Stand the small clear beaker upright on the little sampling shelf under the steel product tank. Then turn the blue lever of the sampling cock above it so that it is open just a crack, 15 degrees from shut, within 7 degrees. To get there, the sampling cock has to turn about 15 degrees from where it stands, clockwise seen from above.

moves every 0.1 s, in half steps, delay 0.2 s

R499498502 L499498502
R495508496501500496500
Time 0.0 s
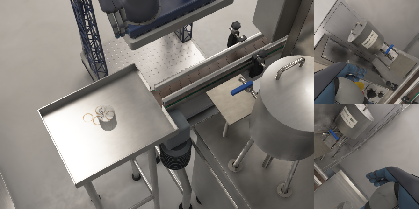C562 R466728432500600500549500413081t513490603i518589604m503590605r489590602e465681533 L548720477500600500450500587081t513510603i518411604m503411605r489410602e514686577

R487524486505502491500
R478544473509502484500
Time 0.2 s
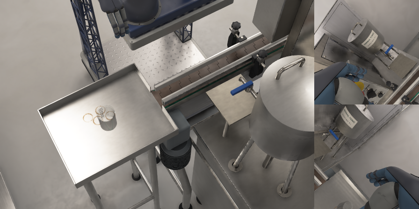C562 R466728432500600500549500413081t513490603i518589604m503590605r489590602e465681533 L548720477500600500450500587081t513510603i518411604m503411605r489410602e514686577

R469560461513502476500
R463572453514504471500
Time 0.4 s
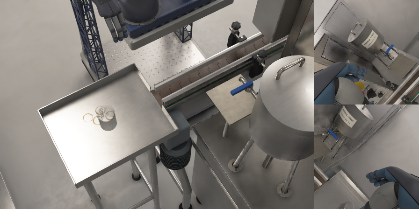C562 R465731430505600503549500413081t513490603i518589604m503590605r489590602e465680530 L548720477500600500450500587081t513510603i518411604m503411605r489410602e514686577

R462578450515504469500
R460580450515504469500 L499500502
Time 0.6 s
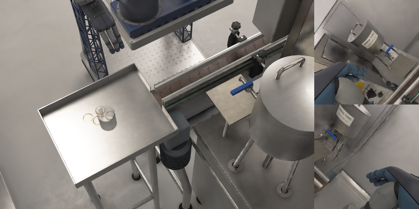C562 R461738425515599508548500412081t513490603i518589604m503590605r489590602e465678521 L548720477500600500450500587081t513510603i518411604m503411605r489410602e514686577

R460582448515504469500
R460582448515504469500
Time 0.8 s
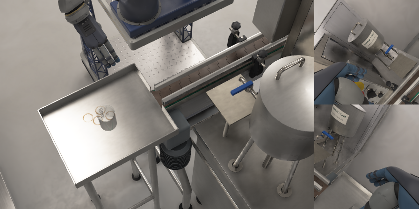C562 R458747420526596513547499412081t513490603i518589604m503590605r489590602e469677506 L548720477500600500450500587081t513510603i518411604m503411605r489410602e514686577

R460582450515504469500
R460582450517504469500
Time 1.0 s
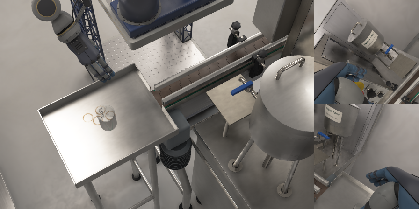C562 R454756414537591518545499411081t513490603i518589604m503590605r489590602e473680486 L548720477500600500450500587081t513510603i518411604m503411605r489410602e514686577

R460584450517504469500
R461582452515504469500
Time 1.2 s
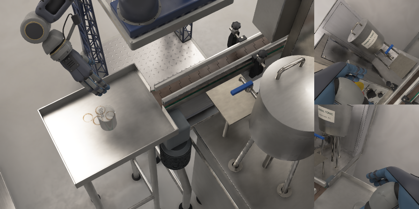C562 R450764409548585522544499410081t513490603i518589604m503590605r489590602e471687468 L548720477500600500450500587081t513510603i518411604m503411605r489410602e514686577

R465578453514504471500
R470568459513504475500
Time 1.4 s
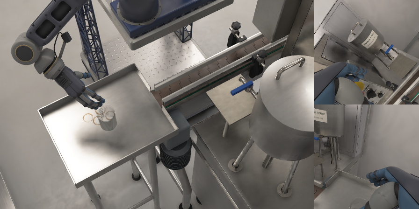C562 R446773403558577527543499410081t513490603i518589604m503590605r489590602e466696454 L548720477500600500450500587081t513510603i518411604m503411605r489410602e514686577

R474558466510502478500
R480544476507502483500
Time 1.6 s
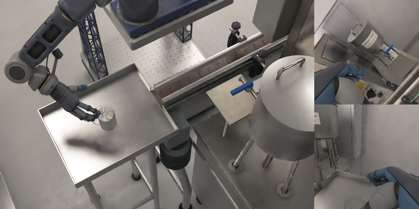C562 R442781398566569530542500409081t513490603i518589604m503590605r489590602e459706445 L548720477500600500450500587081t513510603i518411604m503411605r489410602e514686577

R484532483505502489500
R491518489504502493500
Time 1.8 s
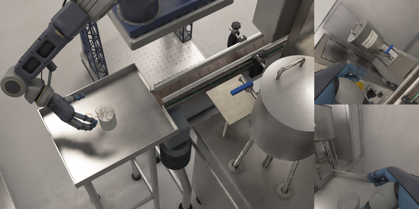C562 R440787395571563532541500409081t513490603i518589604m503590605r489590602e453715439 L548720477500600500450500587081t513510603i518411604m503411605r489410602e514686577

hold
hold
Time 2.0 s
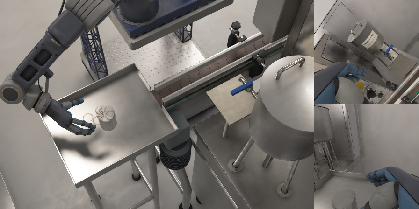C562 R438790393574559532540500408081t513490603i518589604m503590605r489590602e449720437 L548720477500600500450500587081t513510603i518411604m503411605r489410602e514686577

hold
hold
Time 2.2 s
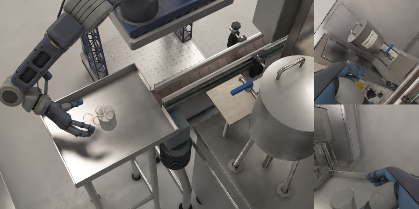C562 R438790393574558533540500408081t513490603i518589604m503590605r489590602e448721436 L548720477500600500450500587081t513510603i518411604m503411605r489410602e514686577

hold
R501496504
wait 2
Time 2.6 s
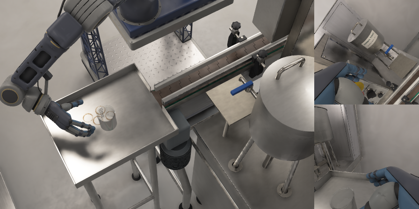C562 R438790393574559532540500408081t513490603i518589604m503590605r489590602e448721436 L548720477500600500450500587081t513510603i518411604m503411605r489410602e514686577

Rt500501500i500499500m500499500r500499500
R509510506t500504501i500498501r500498500
R520524512t500508502i500495501m500497500r500495500
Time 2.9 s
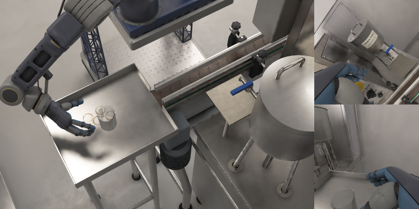C562 R438790393574559532540500408081t513490603i518589604m503590605r489590602e449721436 L548720477500600500450500587081t513510603i518411604m503411605r489410602e514686577

R533538515t500504501m500495500
R538546519t500506501i500496501m500499500r500494500
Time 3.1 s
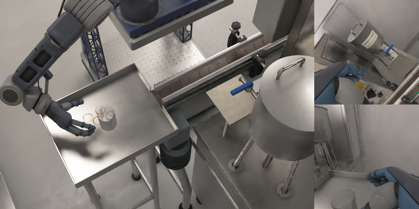C562 R439791393574559532540500408081t513491604i518588605m503589605r489589602e449721436 L548720477500600500450500587081t513510603i518411604m503411605r489410602e514686577

R540544521t500504500i500496500m500496500
R540534521i500496500m500495500r500495500
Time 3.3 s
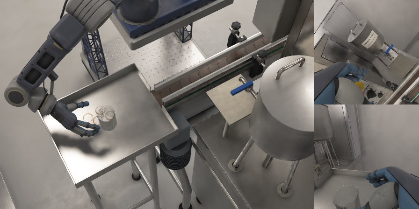C562 R442795394574559532540500408077t513495605i518584605m503587605r490586602e450721436 L548720477500600500450500587081t513510603i518411604m503411605r489410602e514686577

R533520517t500502500r500495500e522500494
R524510513t500503500i500496500m500495500
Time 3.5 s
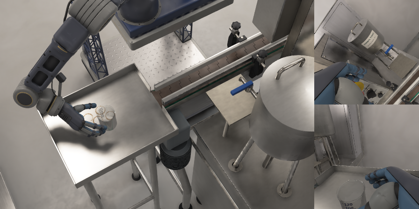C562 R447800396574559532540500408073t513498605i518582606m503586605r490582602e452722435 L548720477500600500450500587081t513510603i518411604m503411605r489410602e514686577

R512504508t500501500i500499500m500499500
Rt500503500i500498500m500499500
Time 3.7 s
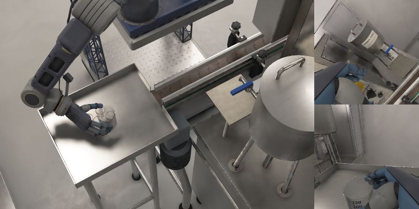C562 R450803398574559532540500408069t513499605i518580606m503582605r490580602e454722434 L548720477500600500450500587081t513510603i518411604m503411605r489410602e514686577

Rt500501500m500497500
Rt500503500i500498500m500498500r500496500
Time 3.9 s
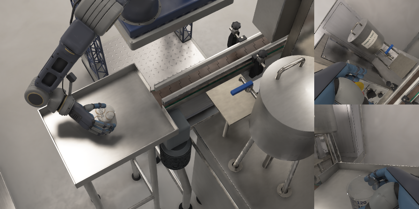C562 R452804399574559532540500408065t513501605i518578606m503580605r490578602e455722434 L548720477500600500450500587081t513510603i518411604m503411605r489410602e514686577

Ri500497500m500496500r500495500
Rt500503500i500496500m500495500r500495500
Ri500496500m500495500r500495500
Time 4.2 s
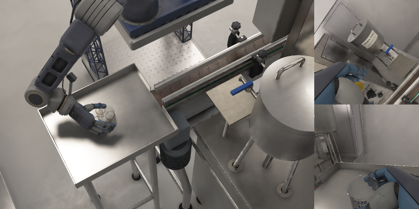C562 R452804399574559532540500408062t513503605i518577606m503578605r490576602e455722434 L548720477500600500450500587081t513510603i518411604m503411605r489410602e514686577

Rt500503500i500496500m500495500r500495500
Ri500496500m500495500r500495500
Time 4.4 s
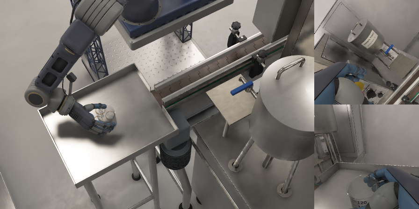C562 R452804399574559532540500408057t513504605i517574606m503575605r490573602e455722434 L548720477500600500450500587081t513510603i518411604m503411605r489410602e514686577

Rt500502500i500496500m500495500r500495500
Rt500498500i500496500m500495500r499500500
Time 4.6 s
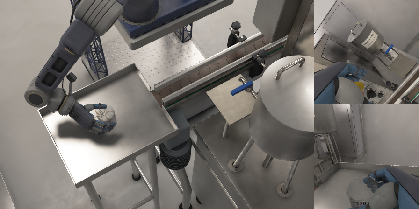C562 R452804399574559532540500408054t513505605i517572606m504572605r490570602e455722434 L548720477500600500450500587081t513510603i518411604m503411605r489410602e514686577

Ri500496500m500501500r500501500
Rt500499500i500496500
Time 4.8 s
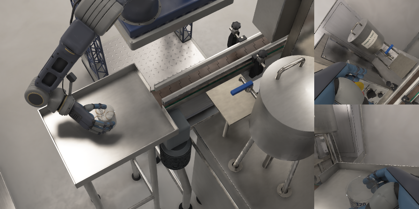C562 R452804399574559532540500408052t513505605i517570606m504570605r490568602e455722434 L548720477500600500450500587081t513510603i518411604m503411605r489410602e514686577

Rt500501500i500499500m500499500r500499500
Rt500508500i500497500m500496500r500499500
Rt500514500i500494499m500494499r500498500
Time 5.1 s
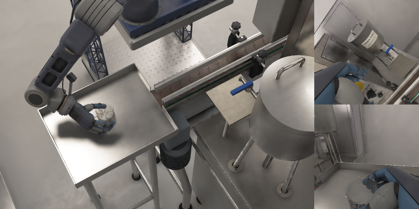C562 R452804399574559532540500408054t513503605i517568606m503571605r489569602e455722434 L548720477500600500450500587081t513510603i518411604m503411605r489410602e514686577

Rt501515499i500493499r500498500
Rt501515499i500491499m500494499
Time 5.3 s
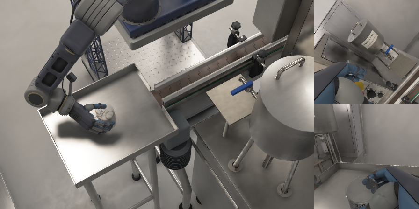C562 R452804399574559532540500408051t513504605i517568606m504569605r489568602e455722434 L548720477500600500450500587081t513510603i518411604m503411605r489410602e514686577

Rr500498500
hold
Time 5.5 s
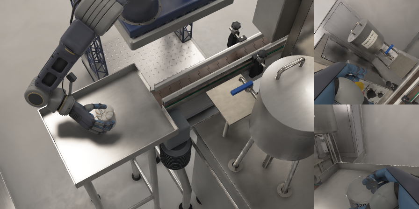C562 R452804399574559532540500408049t513506605i518567605m503568605r489568602e455722434 L548720477500600500450500587081t513510603i518411604m503411605r489410602e514686577

Rm500494499r500498500
hold
R501494502
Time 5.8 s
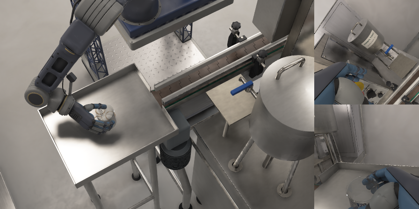C562 R452804399574559532540500408049t513506605i518567605m503568605r489567602e455722434 L548720477500600500450500587081t513510603i518411604m503411605r489410602e514686577

R506480502
R510460503
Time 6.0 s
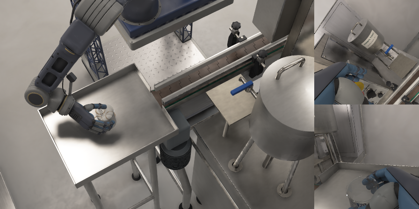C562 R452804399574559532540500408049t513506605i518567605m503568605r489567602e455722434 L548720477500600500450500587081t513510603i518411604m503411605r489410602e514686577

R524436502
R545424504
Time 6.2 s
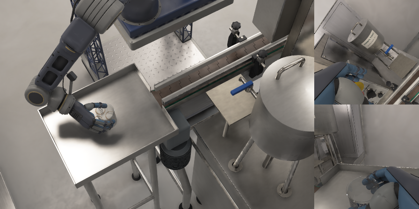C562 R453801399574559532540500408049t513506605i518567605m503568605r489567602e456720434 L548720477500600500450500587081t513510603i518411604m503411605r489410602e514686577

R569434506500498500500
R589454508e559450535
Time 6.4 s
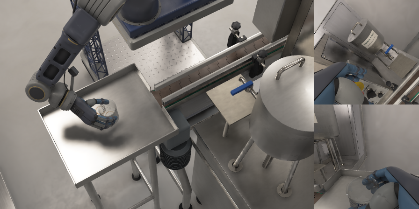C562 R456794399574559532540500408049t513506605i518567605m503568605r489567602e458715437 L548720477500600500450500587081t513510603i518411604m503411605r489410602e514686577

R602474507500498500500t499514499r501498499e562462529
R606490506500498500500e560470525
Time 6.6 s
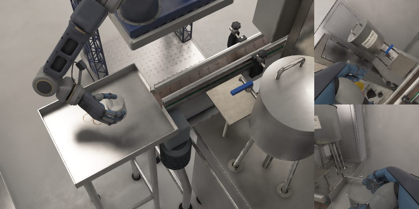C562 R464788399574559533541500409049t513506605i518567605m503568605r489567602e463709441 L548720477500600500450500587081t513510603i518411604m503411605r489410602e514686577

R606498508e554476523
R606498508500498500500
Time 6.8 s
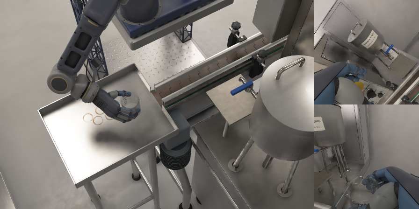C562 R475786400574559533541500409049t513506605i518567605m503568605r489567602e470704445 L548720477500600500450500587081t513510603i518411604m503411605r489410602e514686577

R608498509
R607500511498498499500
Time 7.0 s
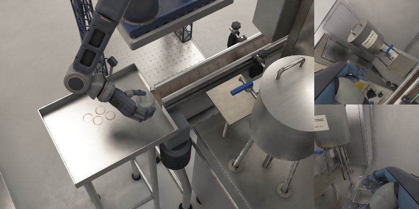C562 R487786400573559534542500409049t513506604i518567605m503568605r490567602e476702447 L548720477500600500450500587081t513510603i518411604m503411605r489410602e514686577

R603506516
R602510520500498500500
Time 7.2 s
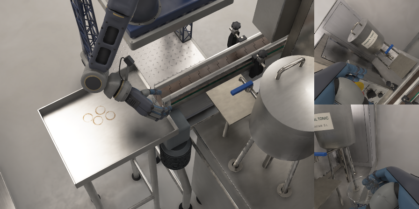C562 R499786401573559534542500409049t513506604i518567605m503568605r490567602e481700450 L548720477500600500450500587081t513510603i518411604m503411605r489410602e514686577

R603516526
R599522531e548500515
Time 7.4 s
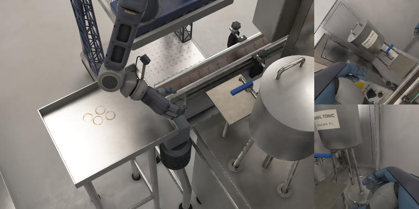C562 R510787403573559535543500410049t513506604i518567605m503568605r490567602e486698452 L548720477500600500450500587081t513510603i518411604m503411605r489410602e514686577

R596524535e550502514
R596524536
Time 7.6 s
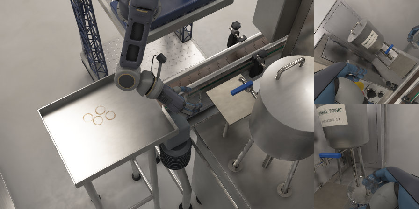C562 R521789405573559535543500410049t513506604i518567605m503568605r490567602e490698454 L548720477500600500450500587081t513510603i518411604m503411605r489410602e514686577

R591524537
R588524536
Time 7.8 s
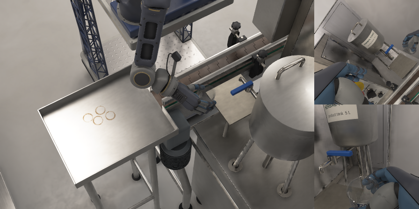C562 R532792409573559535543500410049t513506604i518567605m503568605r490567602e496698455 L548720477500600500450500587081t513510603i518411604m503411605r489410602e514686577

R574520533
R561516529
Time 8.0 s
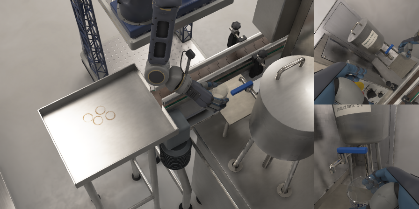C562 R542795412573559535543500410049t513506604i518567605m503568605r490567602e500698457 L548720477500600500450500587081t513510603i518411604m503411605r489410602e514686577

R544512522
R529508516
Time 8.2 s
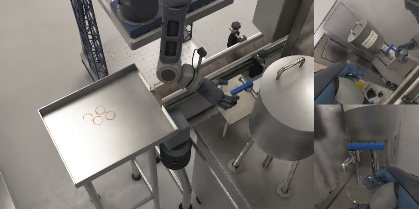C562 R549797415573559535543500410049t513506604i518567605m503568605r490567602e504699458 L548720477500600500450500587081t513510603i518411604m503411605r489410602e514686577

R514502510
hold
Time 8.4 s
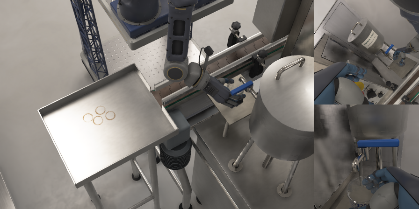C562 R554798418573559535543500410049t513506604i518567605m503568605r490567602e507700458 L548720477500600500450500587081t513510603i518411604m503411605r489410602e514686577

hold
hold
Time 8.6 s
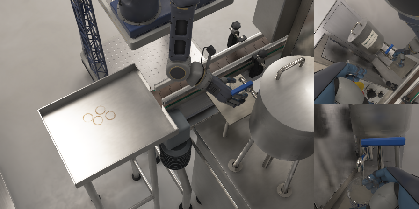C562 R555799418573559535543500410049t513506604i518567605m503568605r490567602e508700459 L548720477500600500450500587081t513510603i518411604m503411605r489410602e514686577

hold
hold
R498498501
hold
R498498501
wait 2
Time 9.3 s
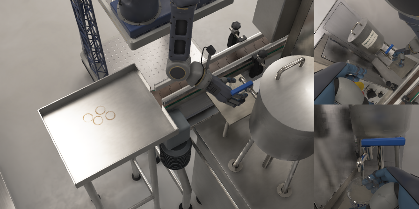C562 R555799418573559535543500410049t513506604i518567605m503568605r490567602e508700459 L548720477500600500450500587081t513510603i518411604m503411605r489410602e514686577

R499500502
R499504502
R499508502
R498508501
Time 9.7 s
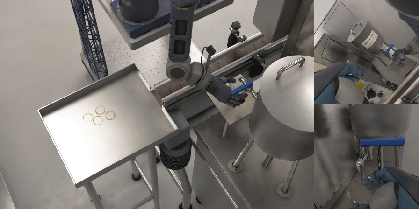C562 R555799418573559535543500410049t513506604i518567605m503568605r490567602e508700459 L548720477500600500450500587081t513510603i518411604m503411605r489410602e514686577

R498504501
R499500502
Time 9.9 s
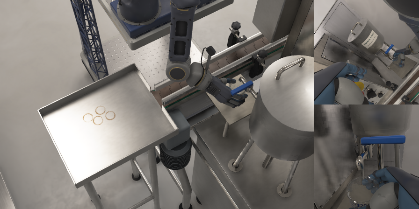C562 R555800418573559535543500410049t513506604i518567605m503568605r490567602e509701458 L548720477500600500450500587081t513510603i518411604m503411605r489410602e514686577

hold
Rt501514499i499492499m501494499r499499500
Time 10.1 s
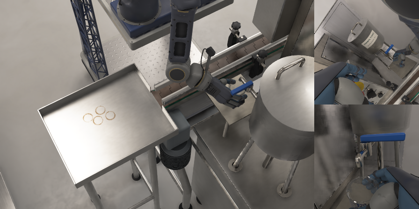C562 R555801418573559535543500410049t513505604i518567605m503568605r490567602e509702457 L548720477500600500450500587081t513510603i518411604m503411605r489410602e514686577

hold
Rt500507500i499496500m500497500r500499500
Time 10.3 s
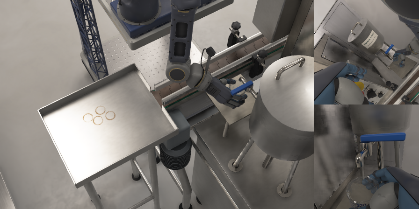C562 R555801418573559535543500410049t513505604i518566605m504568605r489567602e509702457 L548720477500600500450500587081t513510603i518411604m503411605r489410602e514686577

Rt499500500i501500500m499500500r501500500
Rt500498500i500502500m499502500r501502500
Rt500496500i500504500m500504500r500505500
Rt500492500i500513500m500511500r500512500
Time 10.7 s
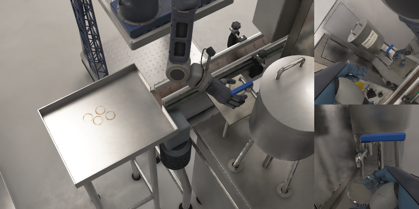C562 R555801418573559535543500410050t513504604i518567606m504568605r490567602e509702457 L548720477500600500450500587081t513510603i518411604m503411605r489410602e514686577

Ri500511500
Rt500499500
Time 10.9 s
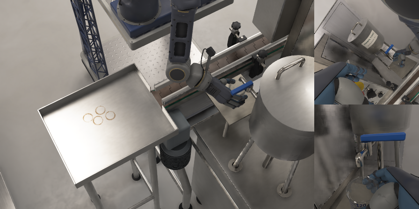C562 R555801418573559535543500410054t513503604i518569606m503570605r490569602e509702457 L548720477500600500450500587081t513510603i518411604m503411605r489410602e514686577

Rm500502500
R490496497
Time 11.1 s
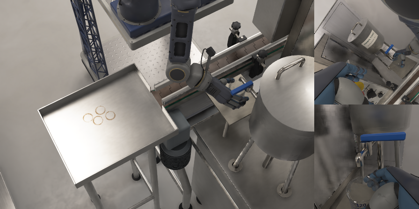C562 R555801418573559535543500410068t513497604i518578606m503577605r490577602e509702457 L548720477500600500450500587081t513510603i518411604m503411605r489410602e514686577

R475494491
R454488479t499501500i500499500
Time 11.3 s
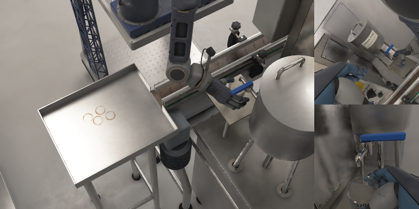C562 R555801418573559535543500410068t513498604i518579606m503579605r490579602e509702457 L548720477500600500450500587081t513510603i518411604m503411605r489410602e514686577

R436480468
R431466458497498503500t499505500i500496500m500495500r500495500
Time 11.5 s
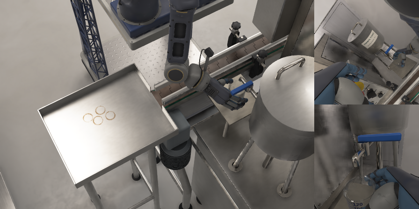C562 R552800417573559535543500410067t513499604i518580606m503579605r490579602e508702457 L548720477500600500450500587081t513510603i518411604m503411605r489410602e514686577

R441448451496494507500t500505500i500496500
R458432449495492511500t500502500i499500500m500499500r500495500
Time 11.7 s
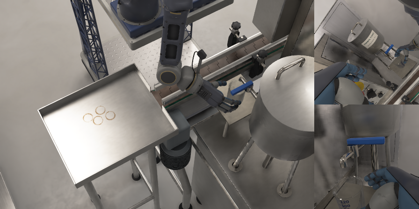C562 R546799414573559535543500410067t513500604i518579606m503579605r490579602e504701455 L548720477500600500450500587081t513510603i518411604m503411605r489410602e514686577

R477424454492490512500t500506500i500497500m500499500r500495500
R495424464492490512500t500505500i500496500m500495500r500495500
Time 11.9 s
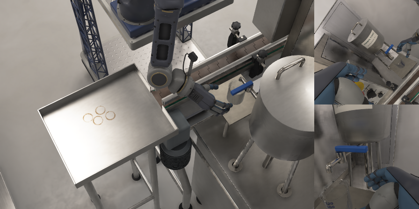C562 R539794408571561536545500411061t512503604i518576606m503576605r490576602e500699456 L548720477500600500450500587081t513510603i518411604m503411605r489410602e514686577

R509434474494492509500t500510500i500489500m500488500r500495500
R515448483496496507500t500509500i500489500m500488500r500495500
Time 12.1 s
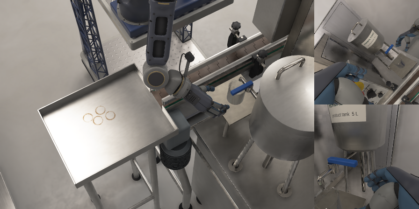C562 R536786403566565537548500412060t512504604i517576606m503576605r490573602e498695459 L548720477500600500450500587081t513510603i518411604m503411605r489410602e514686577

R513462491496496505500t500504500i500494500m500495500r500495500
R507474496t500503500i500495500m500497500r500495500
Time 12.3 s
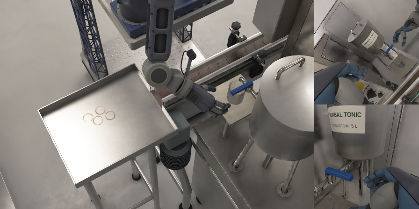C562 R537779400563569537551500414050t513509604i518571606m503571605r490570602e497693462 L548720477500600500450500587081t513510603i518411604m503411605r489410602e514686577

Rt500501500i500498500r500496500
Rt500505499i500496499m500497499
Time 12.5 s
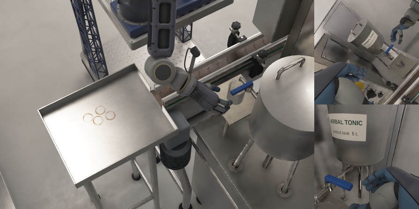C562 R539775398560571537552500415038t513514605i518565606m503564605r490567602e497692464 L548720477500600500450500587081t513510603i518411604m503411605r489410602e514686577

Rt500501500i500498500m500499500
Rt500506499i500496499m500497499
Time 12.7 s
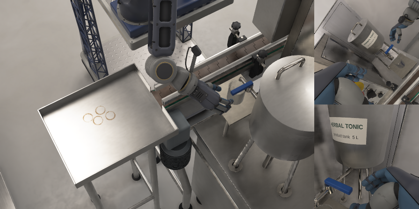C562 R539773398560571537553500415037t513514605i517563606m503564606r490564602e497692465 L548720477500600500450500587081t513510603i518411604m503411605r489410602e514686577

Rt500500501i500501500m500501500
Rt500499500m500501500
hold
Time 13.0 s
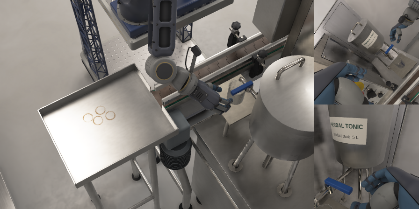C562 R539774398560571537553500415030t513518604i517560605m503562605r490563602e497692465 L548720477500600500450500587081t513510603i518411604m503411605r489410602e514686577

R501500504t500499500
hold
R499498502
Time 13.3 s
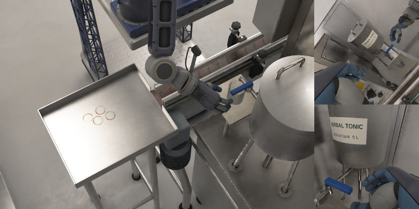C562 R539774398560571537553500415034t512516604i518562605m503563605r490563602e497692465 L548720477500600500450500587081t513510603i518411604m503411605r489410602e514686577

hold
R499498502r499497500
R510500509t501506499i500497500m500499500
R519500515t500505500i500496500m500496500r500496500e513498512
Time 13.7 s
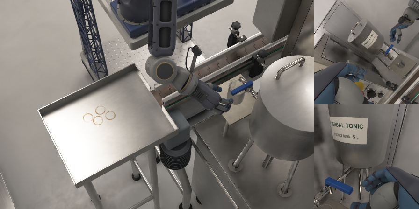C562 R539774398560571537553500415034t512516604i518562605m503563605r490563602e497692465 L548720477500600500450500587081t513510603i518411604m503411605r489410602e514686577

R526500518500502500500i500496500m500495500r500496500
R530502519t500503500i500496500m500495500r500496500
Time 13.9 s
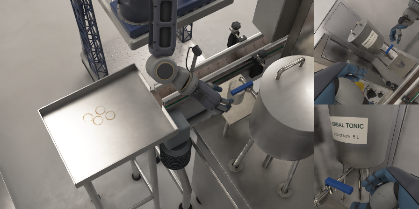C562 R540774399560571537553500415033t513517604i518562605m503563605r489561602e497692465 L548720477500600500450500587081t513510603i518411604m503411605r489410602e514686577

R524502517t500499500i500500501m500501500
R517500513t500506499i500497500m500499500
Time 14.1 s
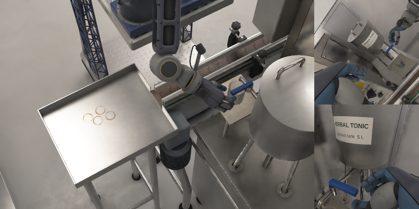C562 R543774400560571537552500415026t513521604i517559605m503560605r489559602e499692467 L548720477500600500450500587081t513510603i518411604m503411605r489410602e514686577

R508500508t500502500i500498500m500498500
R503498505500502500500t500507499i500495499
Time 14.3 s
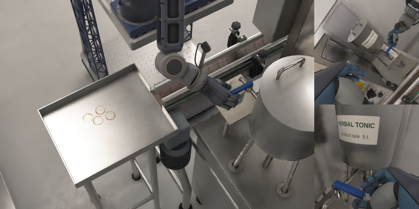C562 R546775402561571537552500415024t513521604i517557605m503558605r489557602e499691468 L548720477500600500450500587081t513510603i518411604m503411605r489410602e514686577

Rt500499501i500499500
Rt500504499i500496499r500494500
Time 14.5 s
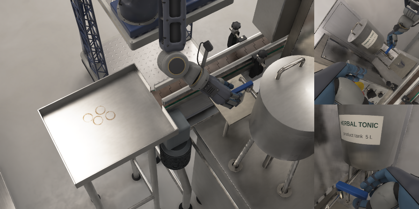C562 R547775403560571537552500415020t513524604i517556605m503558605r489556602e500691468 L548720477500600500450500587081t513510603i518411604m503411605r489410602e514686577

Rt500501500i500496500m500496500r500496500
Rt500503500m500495500r500496500
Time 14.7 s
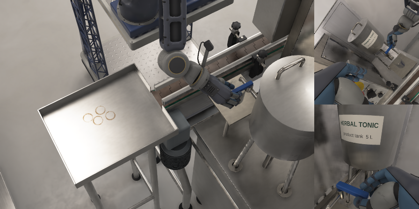C562 R547775403561571536551500414017t513526604i517554605m503556605r489556602e500691468 L548720477500600500450500587081t513510603i518411604m503411605r489410602e514686577

Ri500502500r500496500
Rt500502501m500495500r500496500
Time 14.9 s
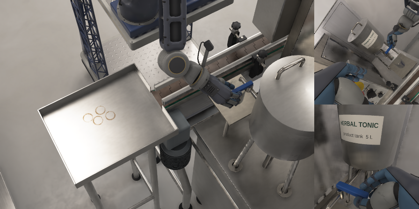C562 R547775403561571536551500414015t513527604i517553605m503555605r489553602e500691468 L548720477500600500450500587081t513510603i518411604m503411605r489410602e514686577

Rt500503500m500499500r500495500
Rt500503499i500498500m500499499r500498500
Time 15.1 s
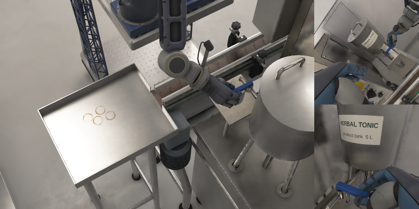C562 R547775403561571536551500414013t513527604i518553605m503552605r489551602e500691468 L548720477500600500450500587081t513510603i518411604m503411605r489410602e514686577

Rt501511496i500492498m500496498
Rt502518492i500488496m500493497
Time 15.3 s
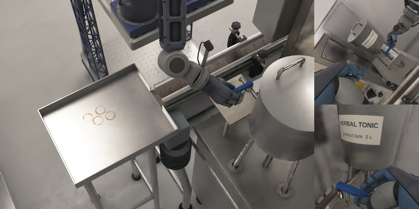C562 R547775403561571536551500414013t513528605i518554605m503552606r489548602e500691468 L548720477500600500450500587081t513510603i518411604m503411605r489410602e514686577

Rt502520492i499488496
Rm501492497r500499500
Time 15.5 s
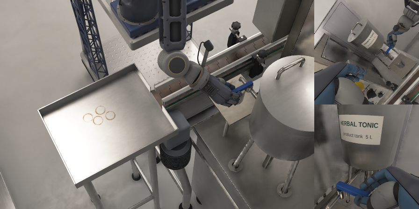C562 R547775403561571536551500414011t513529604i518552605m503552605r489547602e500691468 L548720477500600500450500587081t513510603i518411604m503411605r489410602e514686577

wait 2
Ri500489496
hold
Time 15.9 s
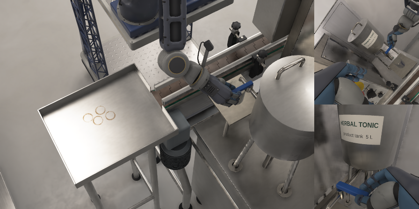C562 R547775403561571536551500414009t513530604i517551605m504551605r489547602e500691468 L548720477500600500450500587081t513510603i518411604m503411605r489410602e514686577

R497498503500502500500
R496498507500506500500
R495498511500512500500
R493498517500516500500
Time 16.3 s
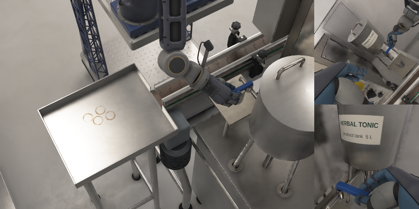C562 R547775403561571536551500414009t513530604i517551605m504552605r489547602e500691468 L548720477500600500450500587081t513510603i518411604m503411605r489410602e514686577

R492498521500518500500
R492498523500518500500t502514494i500485495m500488495
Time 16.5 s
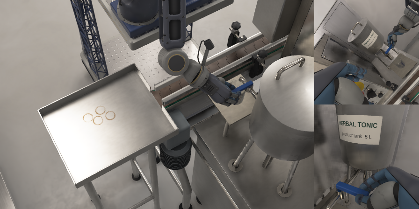C562 R547775403563571533547500412009t513532603i517553605m504553606r489547602e499690470 L548720477500600500450500587081t513510603i518411604m503411605r489410602e514686577

R494498523500516500500
R494498521502514501500
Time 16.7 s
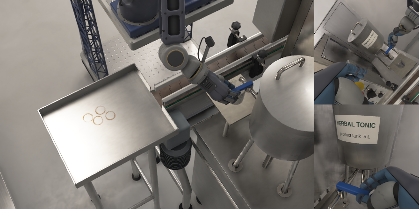C562 R546775404565571529541500409009t513533603i517554605m504555606r489547602e498688473 L548720477500600500450500587081t513510603i518411604m503411605r489410602e514686578

R497498518502510501500
hold
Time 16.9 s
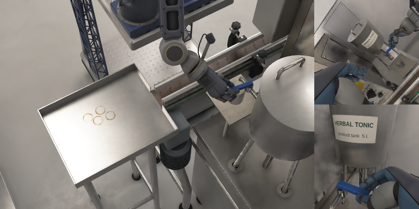C562 R546775406567571524535499406009t513533603i518554605m503554606r489547602e497687475 L548720477500600500450500587081t513510603i518411604m503411605r489410602e514686578

hold
R500498508
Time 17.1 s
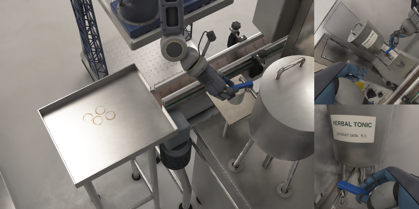C562 R545775407568571521530500405009t513533603i518554606m503554606r489547602e497686477 L548720477500600500450500587081t513510603i518411604m503411605r489410602e514686578

hold
hold
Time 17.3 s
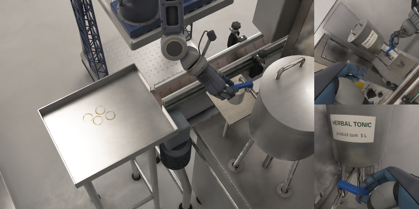C562 R545775407568571521530500404009t513533603i518554606m503554606r489547602e497686477 L548720477500600500450500587081t513510603i518411604m503411605r489410602e514686578

hold
hold
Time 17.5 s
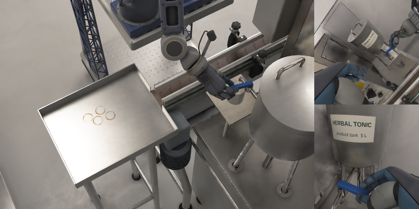C562 R545775407568571521530500405009t513533603i518554606m503554606r489547602e497686477 L548720477500600500450500587081t513510603i518411604m503411605r489410602e514686578

hold
hold
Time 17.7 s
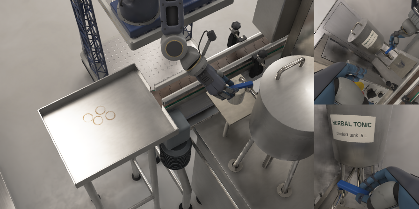C562 R545775407568571521530500405009t513533603i518554606m503554606r489547602e497686477 L548720477500600500450500587081t513510603i518411604m503411605r489410602e514686578

hold
R499498502500500500500
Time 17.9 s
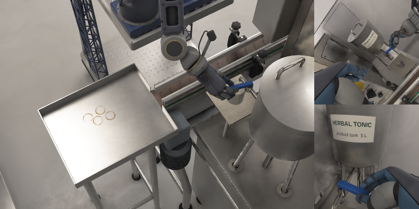C562 R545775407568571521530500405009t513533603i518554606m503554606r489547602e497686477 L548720477500600500450500587081t513510603i518411604m503411605r489410602e514686578

hold
hold
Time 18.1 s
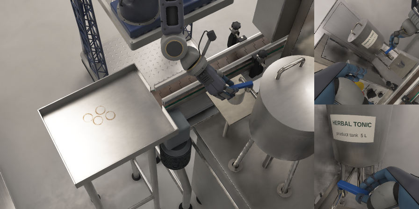C562 R545775407568571521530500405009t513533603i518554606m503554606r489547602e497686477 L548720477500600500450500587081t513510603i518411604m503411605r489410602e514686578

hold
hold
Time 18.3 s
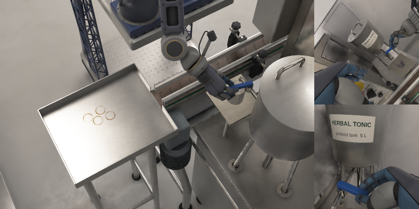C562 R546775406568571521529500404009t513532603i518553605m503553606r489547602e497686477 L548720477500600500450500587081t513510603i518411604m503411605r489410602e514686578

R499498502500500500500
hold
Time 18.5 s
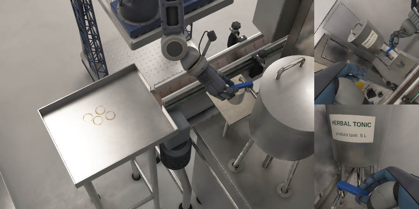C562 R546775406568571521529500404009t513532603i518553605m503553606r489547602e497686477 L548720477500600500450500587081t513510603i518411604m503411605r489410602e514686578

hold
hold
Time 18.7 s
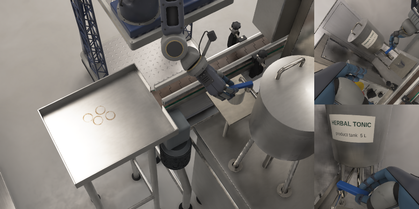C562 R546775406568571520529500404009t513531604i518552605m503552606r489547602e497686477 L548720477500600500450500587081t513510603i518411604m503411605r489410602e514686578

R499498502500500500500
hold
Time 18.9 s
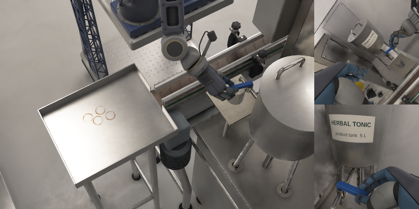C562 R546775406568571520529500404009t513531604i518552605m503552605r489547602e497686477 L548720477500600500450500587081t513510603i518411604m503411605r489410602e514686577

hold
hold
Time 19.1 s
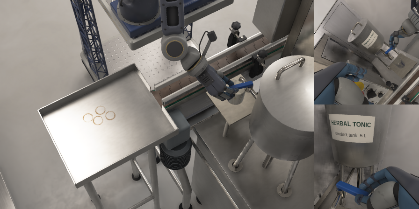C562 R546775406568571520529500404009t513530604i518552605m503552605r489547602e497686477 L548720477500600500450500587081t513510603i518411604m503411605r489410602e514686577

Rt501512495i499492497m500494497
Rt500504499i500498499m500498499
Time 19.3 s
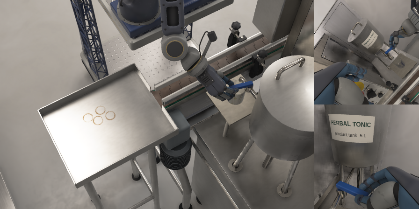C562 R546775406568571520529500404009t513530604i518551605m503551605r489547602e497686477 L548720477500600500450500587081t513510603i518411604m503411605r489410602e514686577

Rt500499500i500501500m500501500r500501500
Rt500497500i500503500m500503500r500504500
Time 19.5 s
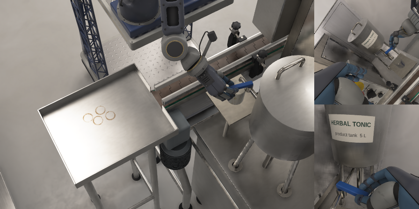C562 R546775406568571520529500404009t513530604i518551605m503552605r489547602e497686477 L548720477500600500450500587081t513510603i518411604m503411605r489410602e514686577

Rt500494500i500505500m500505500r500507500
Rt500491500i500507500m500507500r500508500
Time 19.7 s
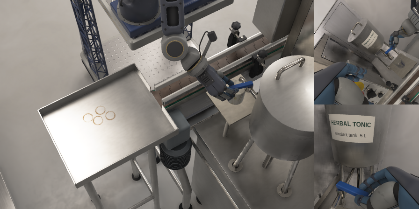C562 R546775406568571520529500404011t513529604i518553605m503552605r489547602e497686477 L548720477500600500450500587081t513510603i518411604m503411605r489410602e514686577

Rt500493500i500504500m500504500r500509500
hold
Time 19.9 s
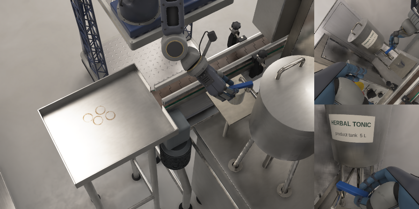C562 R546775406568571520529500404015t513527604i518555605m503555605r489550602e497686477 L548720477500600500450500587081t513510603i518411604m503411605r489410602e514686577

R494496500t500495501i500504500m500504500r500508500
R479490501500496500500
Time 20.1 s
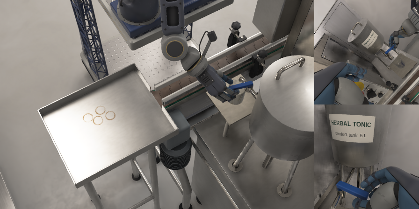C562 R546775406568571520529500404025t513521604i518559605m503559605r489555602e497686477 L548720477500600500450500587081t513510603i518411604m503411605r489410602e514686577

R459478497t500493500i500507500m500507500r500507500
R441460488t500493500i500507500m500507500r500507500
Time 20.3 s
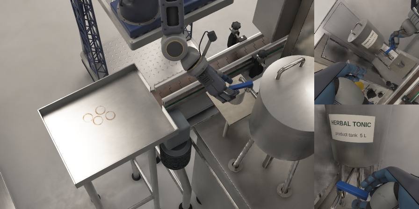C562 R545775406568571520529500404027t513520604i518560605m503559605r489559602e497686477 L548720477500600500450500587081t513510603i518411604m503411605r489410602e514686577

R434446482i500505500
R437444481t500493500i500506500m500506500r500507500
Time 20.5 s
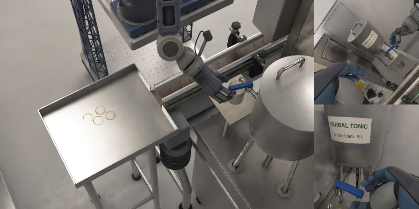C562 R541773406567571522531500405034t513516605i518563605m503563605r489563602e495685478 L548720477500600500450500587081t513510603i518411604m503411605r489410602e514686577

R448450484t500494500i500505500m500505500
R464460488t500494500i500505500m500505500r500505500
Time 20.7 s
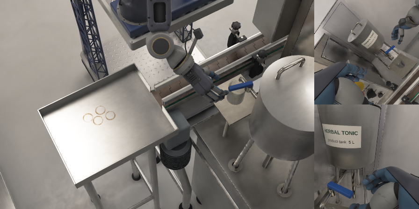C562 R534768404567571522531500405043t513512605i518567605m503567605r489568602e491684479 L548720477500600500450500587081t513510603i518411604m503411605r489410602e514686577

R475472493
R488484497
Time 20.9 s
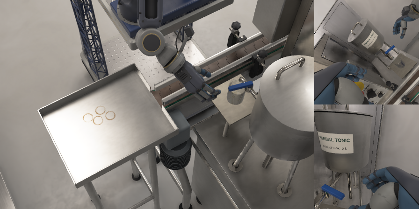C562 R529762402567571522531500405050t513508605i518571605m503571605r489571602e488683481 L548720477500600500450500587081t513510603i518411604m503411605r489410602e514686577

R496494501
hold
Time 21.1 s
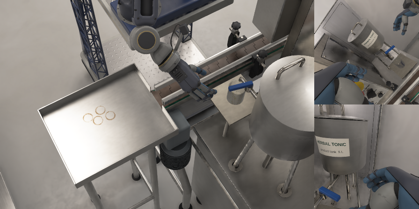C562 R526759401567571522531500405055t513505605i518573605m503573605r489573602e487682482 L548720477500600500450500587081t513510603i518411604m503411605r489410602e514686577

hold
hold
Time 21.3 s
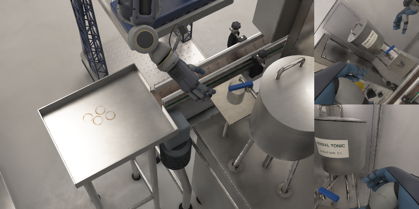C562 R526759400567571522531500405056t513505605i518573605m503573605r489574602e487682482 L548720477500600500450500587081t513510603i518411604m503411605r489410602e514686577

hold
hold
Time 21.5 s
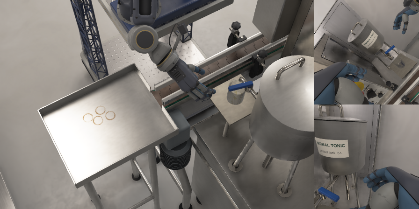C562 R525759400567571522531500405056t513505605i518573605m503573605r489574602e487682482 L548720477500600500450500587081t513510603i518411604m503411605r489410602e514686577

hold
hold
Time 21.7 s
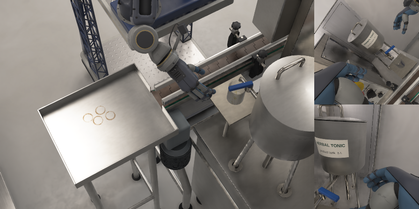C562 R525759400567571522531500405056t513505605i518573605m503573605r489574602e487682482 L548720477500600500450500587081t513510603i518411604m503411605r489410602e514686577

hold
hold
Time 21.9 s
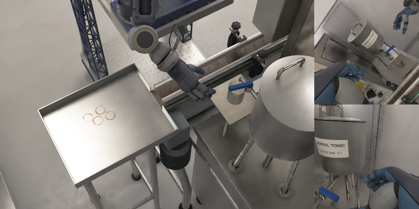C562 R526759400567571522531500405056t513505605i518573605m503573605r489574602e487682482 L548720477500600500450500587081t513510603i518411604m503411605r489410602e514686577

hold
hold
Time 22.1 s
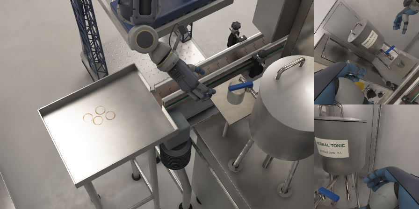C562 R526759400567571522531500405056t513505605i518573605m503573605r489574602e487682482 L548720477500600500450500587081t513510603i518411604m503411605r489410602e514686577

hold
hold
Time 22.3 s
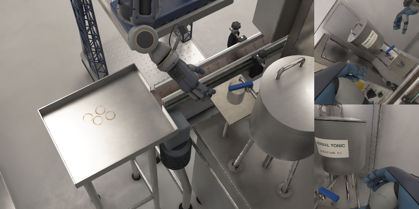C562 R526759400567571522531500405056t513505605i518573605m503573605r489574602e487682482 L548720477500600500450500587081t513510603i518411604m503411605r489410602e514686577

hold
hold
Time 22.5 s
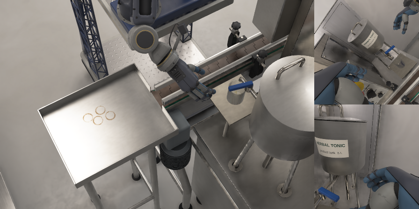C562 R526759400567571522531500405056t513505605i518573605m503573605r489574602e487682482 L548720477500600500450500587081t513510603i518411604m503411605r489410602e514686577

hold
hold
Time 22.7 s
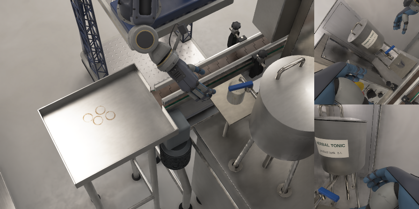C562 R526759400567571522531500405056t513505605i518573605m503573605r489574602e487682482 L548720477500600500450500587081t513510603i518411604m503411605r489410602e514686577

hold
hold
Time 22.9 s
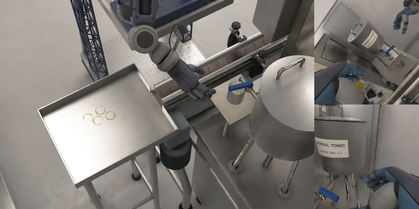C562 R526759400567571522531500405056t513505605i518573605m503573605r489574602e487682482 L548720477500600500450500587081t513510603i518411604m503411605r489410602e514686577

hold
hold
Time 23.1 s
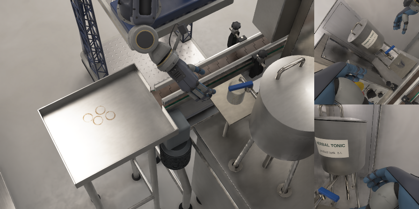C562 R526759400567571522531500405056t513505605i518573605m503573605r489574602e487682482 L548720477500600500450500587081t513510603i518411604m503411605r489410602e514686577

hold
hold
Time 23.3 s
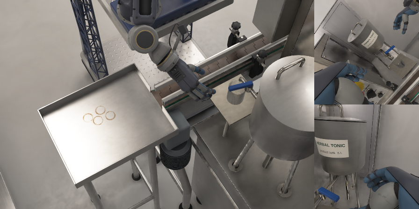C562 R526759400567571522531500405056t513505605i518573605m503573605r489574602e487682482 L548720477500600500450500587081t513510603i518411604m503411605r489410602e514686577

hold
hold
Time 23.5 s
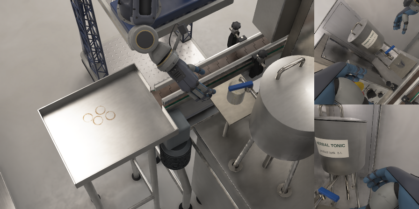C562 R526759400567571522531500405056t513505605i518573605m503573605r489574602e487682482 L548720477500600500450500587081t513510603i518411604m503411605r489410602e514686577

hold
hold
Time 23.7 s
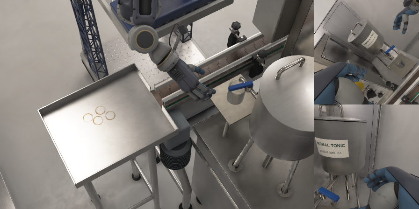C562 R526759400567571522531500405056t513505605i518573605m503573605r489574602e487682482 L548720477500600500450500587081t513510603i518411604m503411605r489410602e514686577

hold
hold
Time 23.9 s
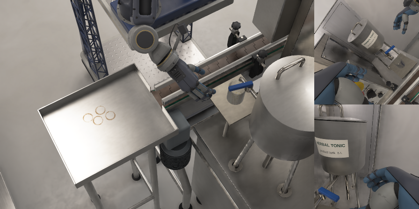C562 R526759400567571522531500405056t513505605i518573605m503573605r489574602e487682482 L548720477500600500450500587081t513510603i518411604m503411605r489410602e514686577

hold
hold
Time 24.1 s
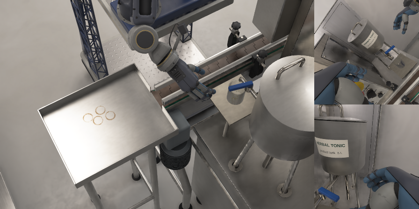C562 R526759400567571522531500405056t513505605i518573605m503573605r489574602e487682482 L548720477500600500450500587081t513510603i518411604m503411605r489410602e514686577

hold
hold
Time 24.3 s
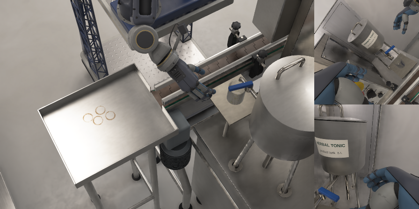C562 R526759400567571522531500405056t513505605i518573605m503573605r489574602e487682482 L548720477500600500450500587081t513510603i518411604m503411605r489410602e514686577

hold
hold
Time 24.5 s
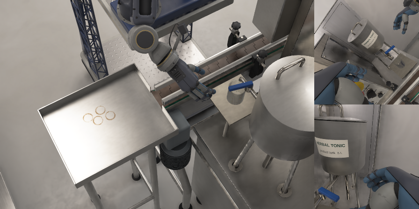C562 R526759400567571522531500405056t513505605i518573605m503573605r489574602e487682482 L548720477500600500450500587081t513510603i518411604m503411605r489410602e514686577

hold
hold
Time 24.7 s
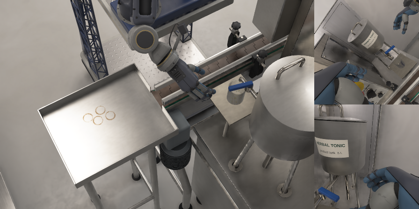C562 R526759400567571522531500405056t513505605i518573605m503573605r489574602e487682482 L548720477500600500450500587081t513510603i518411604m503411605r489410602e514686577

hold
hold
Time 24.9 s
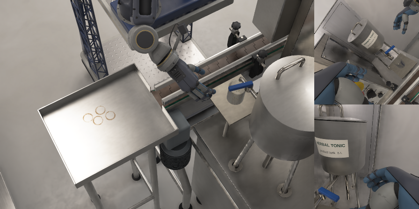C562 R526759400567571522531500405056t513505605i518573605m503573605r489574602e487682482 L548720477500600500450500587081t513510603i518411604m503411605r489410602e514686577

hold
hold
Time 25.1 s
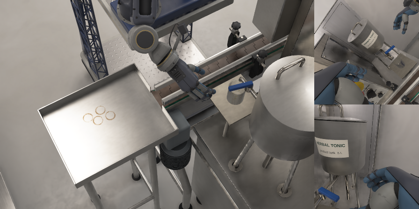C562 R526759400567571522531500405056t513505605i518573605m503573605r489574602e487682482 L548720477500600500450500587081t513510603i518411604m503411605r489410602e514686577

hold
hold
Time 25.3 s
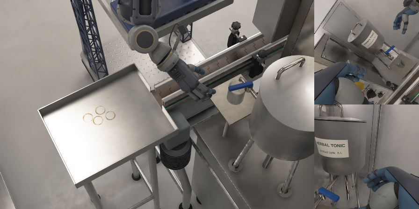C562 R526759400567571522531500405056t513505605i518573605m503573605r489574602e487682482 L548720477500600500450500587081t513510603i518411604m503411605r489410602e514686577

hold
hold
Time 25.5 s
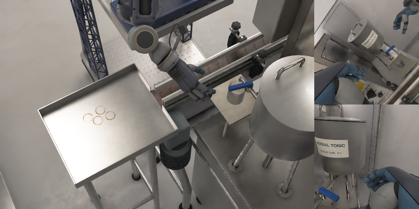C562 R526759400567571522531500405056t513505605i518573605m503573605r489574602e487682482 L548720477500600500450500587081t513510603i518411604m503411605r489410602e514686577

hold
hold
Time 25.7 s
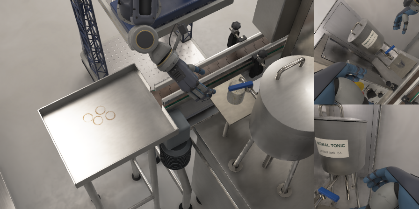C562 R526759400567571522531500405056t513505605i518573605m503573605r489574602e487682482 L548720477500600500450500587081t513510603i518411604m503411605r489410602e514686577

hold
hold
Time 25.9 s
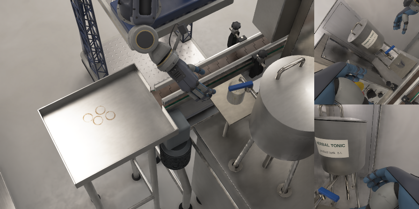C562 R526759400567571522531500405056t513505605i518573605m503573605r489574602e487682482 L548720477500600500450500587081t513510603i518411604m503411605r489410602e514686577

hold
hold
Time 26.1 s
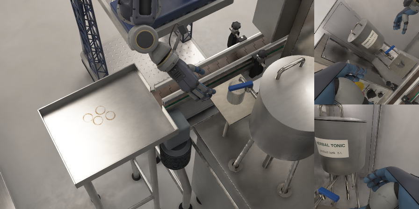C562 R526759400567571522531500405056t513505605i518573605m503573605r489574602e487682482 L548720477500600500450500587081t513510603i518411604m503411605r489410602e514686577

hold
hold
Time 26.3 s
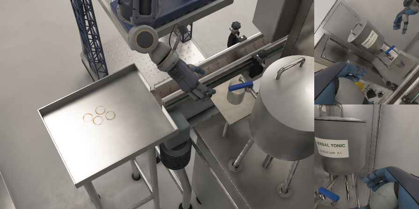C562 R526759400567571522531500405056t513505605i518573605m503573605r489574602e487682482 L548720477500600500450500587081t513510603i518411604m503411605r489410602e514686577

hold
hold
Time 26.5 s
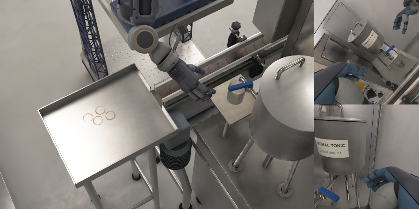C562 R526759400567571522531500405056t513505605i518573605m503573605r489574602e487682482 L548720477500600500450500587081t513510603i518411604m503411605r489410602e514686577

hold
hold
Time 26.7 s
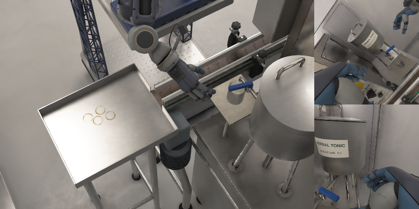C562 R526759400567571522531500405056t513505605i518573605m503573605r489574602e487682482 L548720477500600500450500587081t513510603i518411604m503411605r489410602e514686577

hold
hold
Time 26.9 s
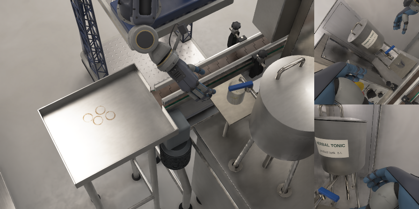C562 R526759400567571522531500405056t513505605i518573605m503573605r489574602e487682482 L548720477500600500450500587081t513510603i518411604m503411605r489410602e514686577

hold
hold
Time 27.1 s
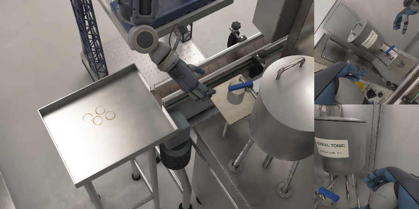C562 R526759400567571522531500405056t513505605i518573605m503573605r489574602e487682482 L548720477500600500450500587081t513510603i518411604m503411605r489410602e514686577

hold
hold
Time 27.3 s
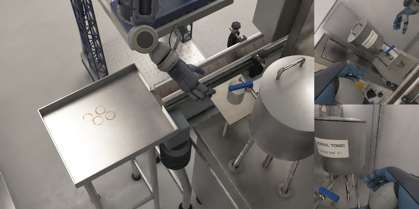C562 R526759400567571522531500405056t513505605i518573605m503573605r489574602e487682482 L548720477500600500450500587081t513510603i518411604m503411605r489410602e514686577

hold
hold
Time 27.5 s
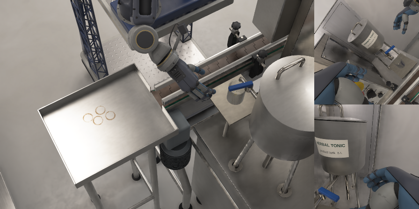C562 R526759400567571522531500405056t513505605i518573605m503573605r489574602e487682482 L548720477500600500450500587081t513510603i518411604m503411605r489410602e514686577

hold
hold
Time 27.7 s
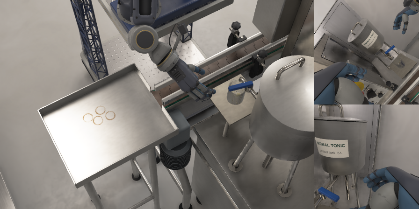C562 R526759400567571522531500405056t513505605i518573605m503573605r489574602e487682482 L548720477500600500450500587081t513510603i518411604m503411605r489410602e514686577

hold
hold
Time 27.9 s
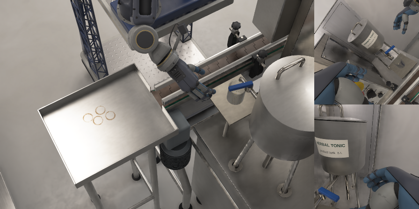C562 R526759400567571522531500405056t513505605i518573605m503573605r489574602e487682482 L548720477500600500450500587081t513510603i518411604m503411605r489410602e514686577

hold
hold
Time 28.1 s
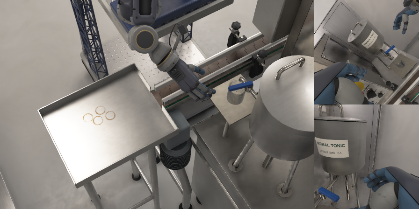C562 R526759400567571522531500405056t513505605i518573605m503573605r489574602e487682482 L548720477500600500450500587081t513510603i518411604m503411605r489410602e514686577

hold
hold
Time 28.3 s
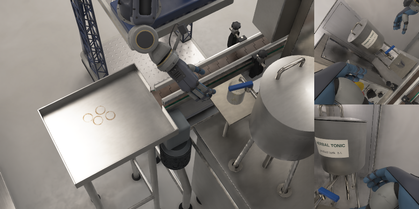C562 R526759400567571522531500405056t513505605i518573605m503573605r489574602e487682482 L548720477500600500450500587081t513510603i518411604m503411605r489410602e514686577

hold
hold
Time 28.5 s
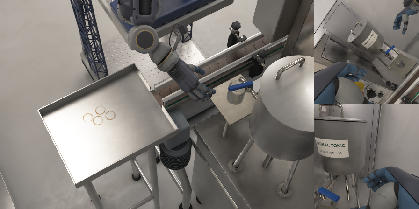C562 R526759400567571522531500405056t513505605i518573605m503573605r489574602e487682482 L548720477500600500450500587081t513510603i518411604m503411605r489410602e514686577

hold
hold
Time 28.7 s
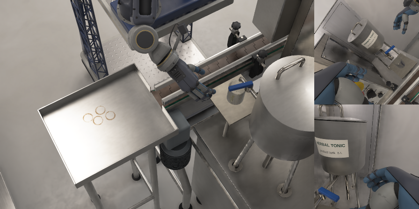C562 R526759400567571522531500405056t513505605i518573605m503573605r489574602e487682482 L548720477500600500450500587081t513510603i518411604m503411605r489410602e514686577

done
